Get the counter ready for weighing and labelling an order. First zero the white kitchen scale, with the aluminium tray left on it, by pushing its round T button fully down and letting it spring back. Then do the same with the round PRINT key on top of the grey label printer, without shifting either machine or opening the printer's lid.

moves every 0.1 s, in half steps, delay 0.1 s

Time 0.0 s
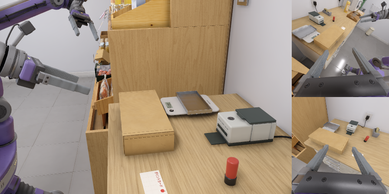C524 R459554394572551547553504415080e329531423 L438543509538554425429466439080e340528488

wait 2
R500502500e500494500 L500502500e499494498
Re498488501 Le498486497
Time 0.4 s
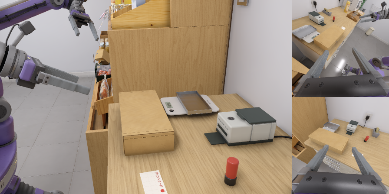C524 R459554394572551547553504415080e329531423 L438543509538554425429466439080e340528488

Re497482500 Le495480496
R500502500e497478500 Le495476496
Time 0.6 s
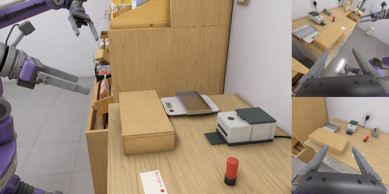C524 R459554394572551547553504415080e329530424 L438543509538554425429466439080e340527487

Re497474500 L500502500e494472495
Re497470500 Le494468495
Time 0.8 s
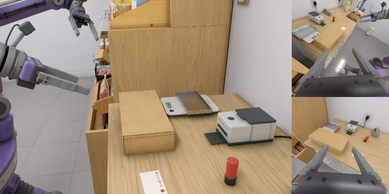C524 R459554394572551547552504415080e329527424 L438543509538554425429466439080e339524487

R500502500e498466501 Le495462493
Re500462500 Le495458493
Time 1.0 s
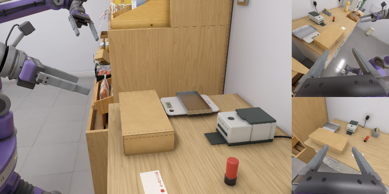C524 R459554394572551547553504415080e329524424 L438543509538554425429466439080e339521486

Re500460500 Le497456495
Re503458500 Le498456497
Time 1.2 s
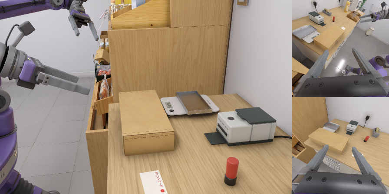C524 R459554394572550547553504415080e328520424 L438543509538554425429466439080e338516486

Re503458500 Le499456496
Re506458501 L500502500e500456497
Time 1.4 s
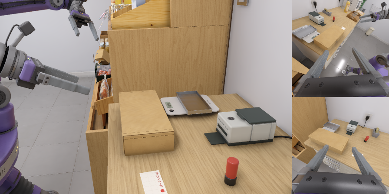C524 R459554394572550547553504415080e329515424 L438543509538554425429466439080e338511485

Re507458500 Le502456499
Re508458501 Le503456498
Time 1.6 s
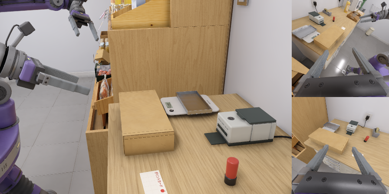C524 R459554394572550547553504415080e329511424 L438543509538554425429466439080e338506485

Re510464500 L500500500e504460499
R500500500e508470501 Le504468499
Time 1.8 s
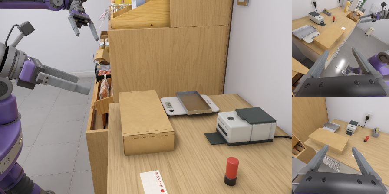C524 R459554394572550547553504415080e330506424 L438543509538554425429466439080e338502484

Re508478501 Le504476499
Re507484503 L498498501e504482499
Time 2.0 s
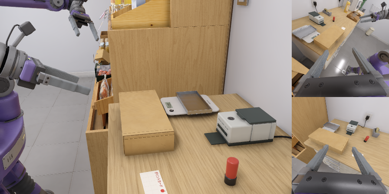C524 R459554394572550547552504415080e331503424 L438543509538554425429466439080e339498484

R500498500 Le503490500
hold
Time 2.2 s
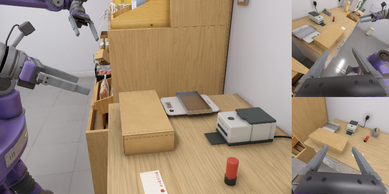C524 R459554394572551547552504415080e332501425 L438543509538554425429466439080e339496484

hold
hold
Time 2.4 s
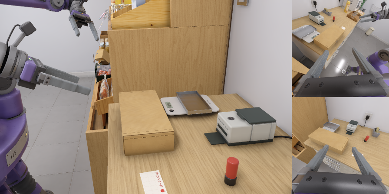C524 R459555394572551547552504415080e332500425 L438543509538554425429465439080e339495484

hold
hold
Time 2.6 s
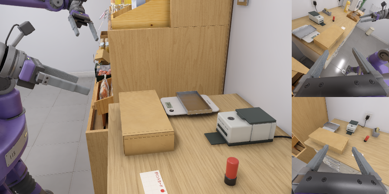C524 R459554394572551547552504415080e332500424 L438543509538554425429466439080e339495484

R504500502500500500460
R510500515498498501460
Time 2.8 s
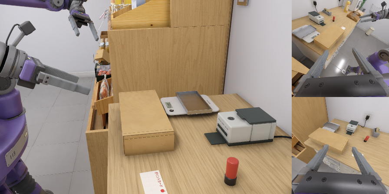C524 R459554394572551547552504415080e332500424 L438543509538555425429466439080e339495484

R522502531495498503460
R538504546495498506460
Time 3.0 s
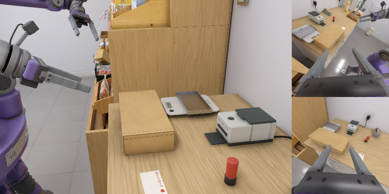C524 R461555396571552547553503415054e332500424 L438543509538555425429466439080e339495484

R549506558494496509460
R556508568490494510467
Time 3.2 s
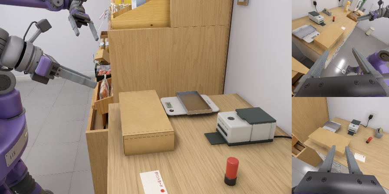C524 R465555402569555547554503416025e331500420 L438543509538554425429466439080e339495484

R558510574490494510500
R558510574491494511500
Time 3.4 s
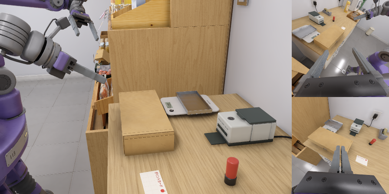C524 R472556410566560546556502417000e333498415 L438543509538555425429466439080e339495484

R560512573491494511500
R561516572490494510500
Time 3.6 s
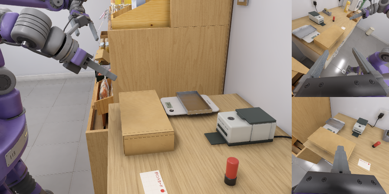C524 R478558418562564545558502418000e338497410 L438543509538555425429466439080e339495484

R560518573490494510500
R560520573493494510500
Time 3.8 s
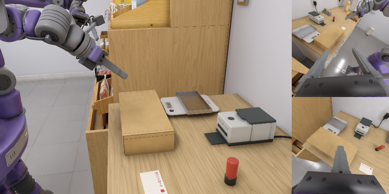C524 R485560426558568544560501420000e345495406 L438543509538555425429466439080e339495484

R558524571493494510500
R559530569490494510500
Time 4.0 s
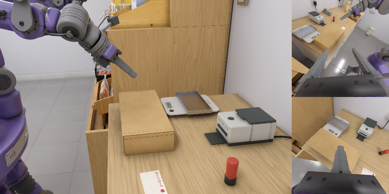C524 R492562434554572543561501421000e354495405 L438543509538555425429466439080e339495484

R559534569490494510500
R557540565490494510500
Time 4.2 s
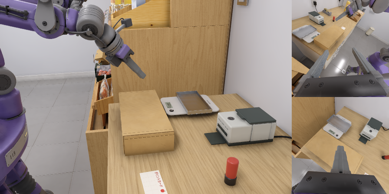C524 R498566442551576541563500422000e363496405 L438543509538555425429466439080e339495484

R554548562491494511500
R551556557491494511500
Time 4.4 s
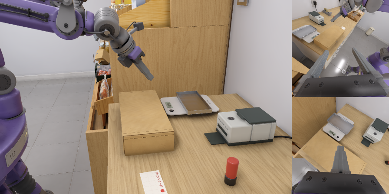C524 R505571449546579539565500424000e373497407 L438543509538555425429466439080e339495484

R548564554490494510500
R545570549490494510500
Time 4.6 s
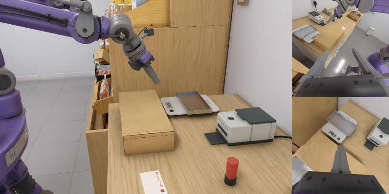C524 R510577455542583537567500425000e383500410 L438543509538555425429466439080e339495484

R540572543493494510500
R533566533494496509500
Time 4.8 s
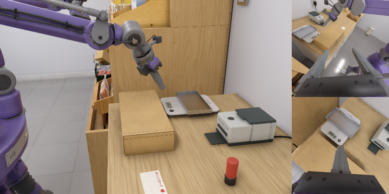C524 R515585461538586535568500427000e392505413 L438543509538555425429466439080e339495484

R525556524493496507500
R514540517493498505500
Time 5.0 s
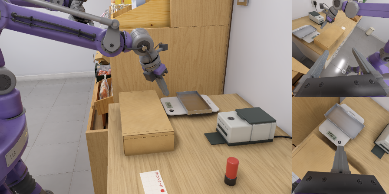C524 R519593464534588534569500428000e399509416 L438543509538555425429466439080e339495484

R508524511497498502500
R505512504
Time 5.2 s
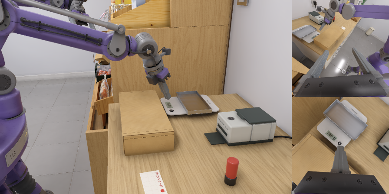C524 R520597466533589532570500429000e403512417 L438543509538555425429466439080e339495484

hold
hold
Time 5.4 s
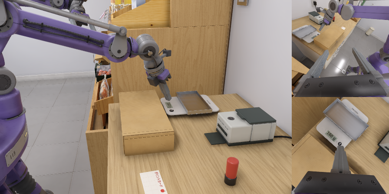C524 R520598466532589532570500429000e405513418 L438543509538554425429466439080e339495484

hold
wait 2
R505506507
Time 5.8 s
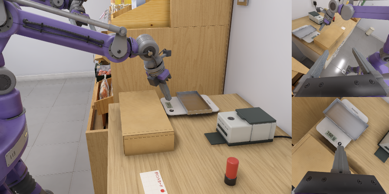C524 R520598466532589532570500429000e405513418 L438543509538554425429466439080e339495484

R512516513
R517528520
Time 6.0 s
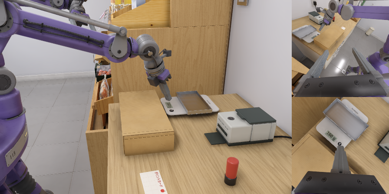C524 R521598466533589532570500429000e405514418 L438543509538554425429466439080e339495484

R518536522
R513538518
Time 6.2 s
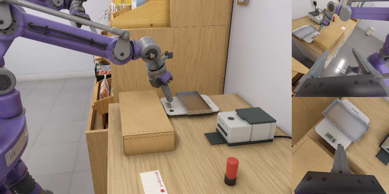C524 R523601468532589532570500429000e407516419 L438543509538554425429466439080e339495484

R507534510501502502500
R503528505
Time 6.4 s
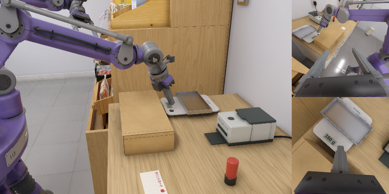C524 R524605470532589532570500429000e410518421 L438543509538554425429466439080e339495484

R501522502500500500500
R501516502
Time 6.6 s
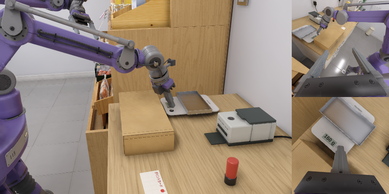C524 R525608471532589532570501428000e411520421 L438543509538554425429466439080e339495484

R501514502
R500512500
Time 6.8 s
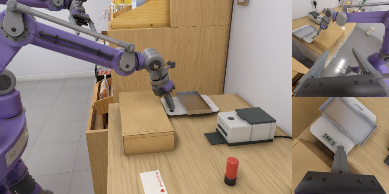C524 R525610471532589532570500429000e412520421 L438543509538554425429466439080e339495484

R500508500
R500508500
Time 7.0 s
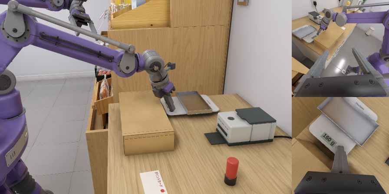C524 R525611471532589532570500429000e412521422 L438543509538554425429466439080e339495484

hold
hold
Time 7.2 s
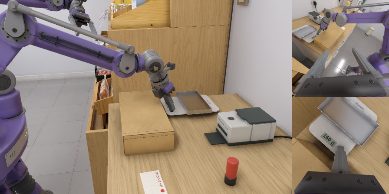C524 R525611471533589532570500429000e412521422 L438543509538554425429466439080e339495484

R502490499500502500500
R502472499500506500500
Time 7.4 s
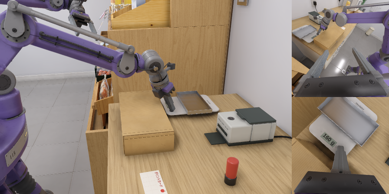C524 R525611471533589532570500428000e412521422 L438543509538554425429466439080e339495484

R505448494500508497500
R508430487502510496500
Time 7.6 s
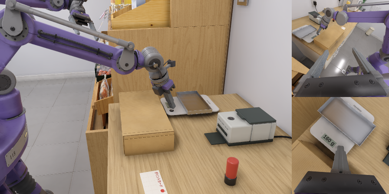C524 R525607471534589531568500427000e411520421 L438543509538554425429466439080e339495484

R518426470504514495500
R529430455505516494500
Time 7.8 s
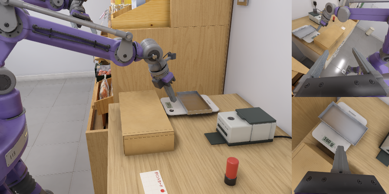C524 R526599469537588531565500424000e409517420 L438543509538554425429466439080e339495484

R540446439505514494500
R548462429504514492500
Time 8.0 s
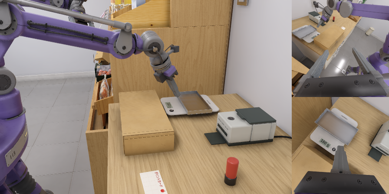C524 R530592463541586530560500420000e407515418 L438543509538554425429466439080e339495484

R551476424504514492500
R555484422504516492500
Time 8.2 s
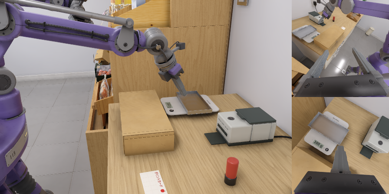C524 R535588455545585529556499417000e407515416 L438543509538554425429466439080e339495484

R557490422503516493500
R559494424504514495500
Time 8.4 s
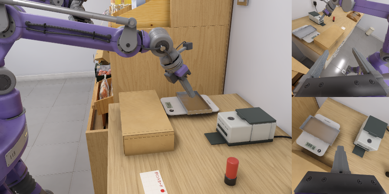C524 R541587446548583528551499414000e409516413 L438543509538554425429466439080e339495484

R559500424505514494500
R557506425504514492500
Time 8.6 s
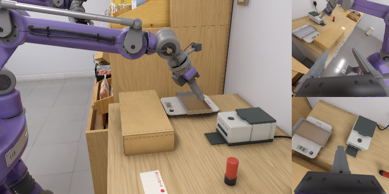C524 R548586438551582527546500411000e413519411 L438543509538554425429466439080e339495484

R552508436503514493500
R547510449502512496500
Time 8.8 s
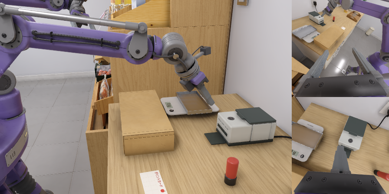C524 R554587430555580525541500409000e416522409 L438543509538554425429466439080e339495484

R536514467502508496500
R523514484502506496500
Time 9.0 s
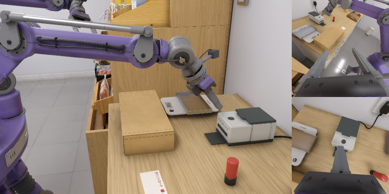C524 R559588425557579523537500407000e419526407 L438543509538554425429466439080e339495484

R510508493
hold
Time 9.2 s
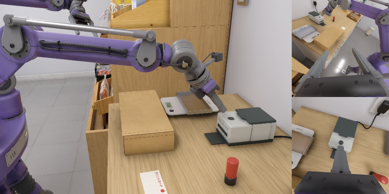C524 R561590423558578523536501407000e421528406 L438543509538554425429466439080e339495484

R500500500
hold
R503502500
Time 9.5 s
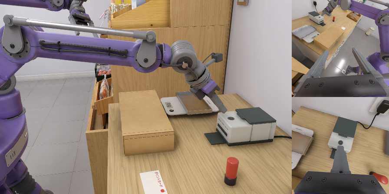C524 R561590423558578523536500407000e421528406 L438543509538554425429466439080e339495484

R513506505
R527512510
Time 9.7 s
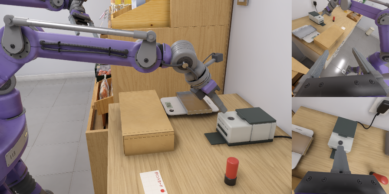C524 R561590423558578523536500407000e421528406 L438543509538554425429466439080e339495484

R535520514
R534524513497498500500
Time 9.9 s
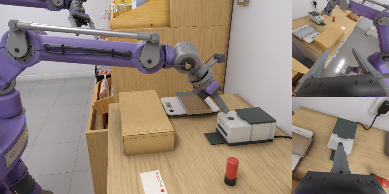C524 R564591424558578523536500407000e424532407 L438543509538554425429466439080e339495484

R523522508
R513518505500500500500
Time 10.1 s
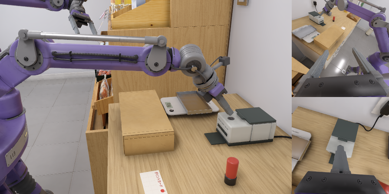C524 R568594426558578522536500407000e428537407 L438543509538554425429466439080e339495484

R507514503
R503514500
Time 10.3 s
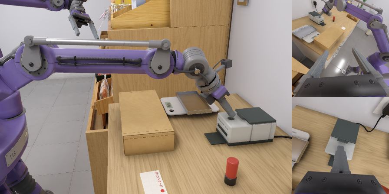C524 R569596426558578522536500407000e429540408 L438543509538554425429466439080e339495484

R500512500
R500510500
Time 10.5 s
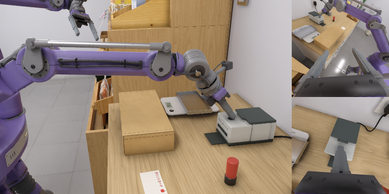C524 R570597426558578522536500407000e430541408 L438543509538554425429466439080e339495484

R500512500
R500510500
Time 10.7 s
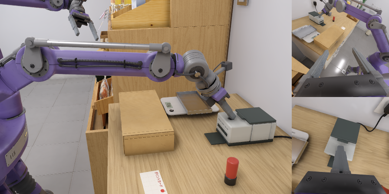C524 R570597426559578522536500407000e430541408 L438543509538554425429466439080e339495484

R500500500
R500486500
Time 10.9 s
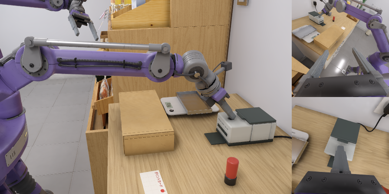C524 R570597426559578522536500407000e429540408 L438543509538554425429466439080e339495484

R494468499
R488460497
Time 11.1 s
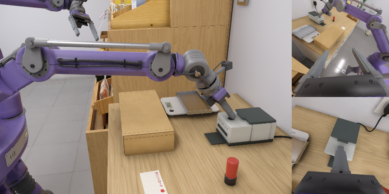C524 R570596426558578522536500407000e429541408 L438543509538555425429466439080e339495484

R490474497
hold
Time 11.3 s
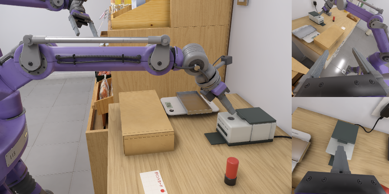C524 R568592426558578522536500407000e428538408 L438543509538554425429466439080e339495484

hold
hold
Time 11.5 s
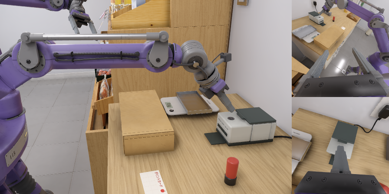C524 R568591426558578522536500407000e428538408 L438543509538554425429466439080e339495484

R488478494500500500540
R476454490500500500540
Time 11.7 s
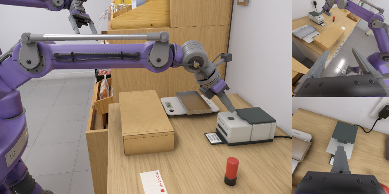C524 R568591426558578522536500407000e428538408 L438543509538554425429466439080e339495484

R460436485500500500540
R446430480500500500540
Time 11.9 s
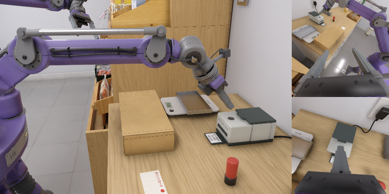C524 R566586425558578522536500407000e425534407 L438543509538554425429466439080e339495484

R438430475500500500540
R438438475500500500540
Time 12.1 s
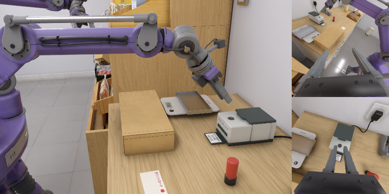C524 R560578423558578522536500407028e419526406 L438543509538554425429466439080e339495484

R449454480500500500538
R466472487
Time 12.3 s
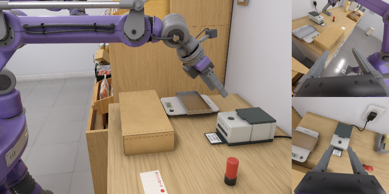C524 R553571420558578522536500407056e412518405 L438543509538554425429466439080e339495484

R484488494
R496496498
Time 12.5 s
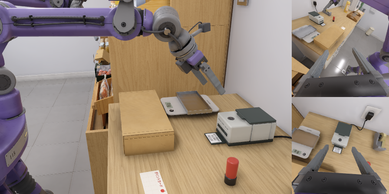C524 R549567418558578522536500407080e408515405 L438543509538554425429466439080e339495484

hold
hold
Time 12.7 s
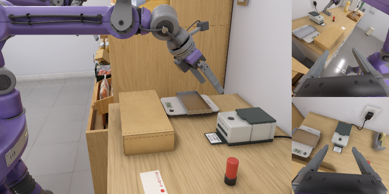C524 R548567418558578522536500407080e408514405 L438543509538554425429466439080e339495484

hold
hold
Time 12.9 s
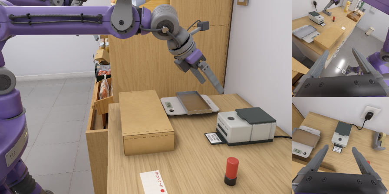C524 R548567418558578522536500407080e408514405 L438543509538554425429466439080e339495484

hold
hold
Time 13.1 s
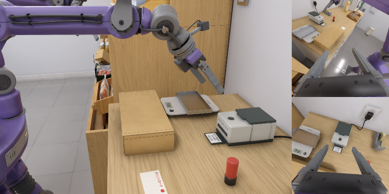C524 R548567418558578522536500407080e408514405 L438543509538554425429466439080e339495484

hold
hold
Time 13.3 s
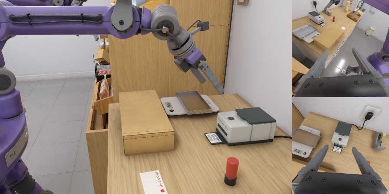C524 R548567418558578522536500407080e408514405 L438543509538554425429466439080e339495484

done
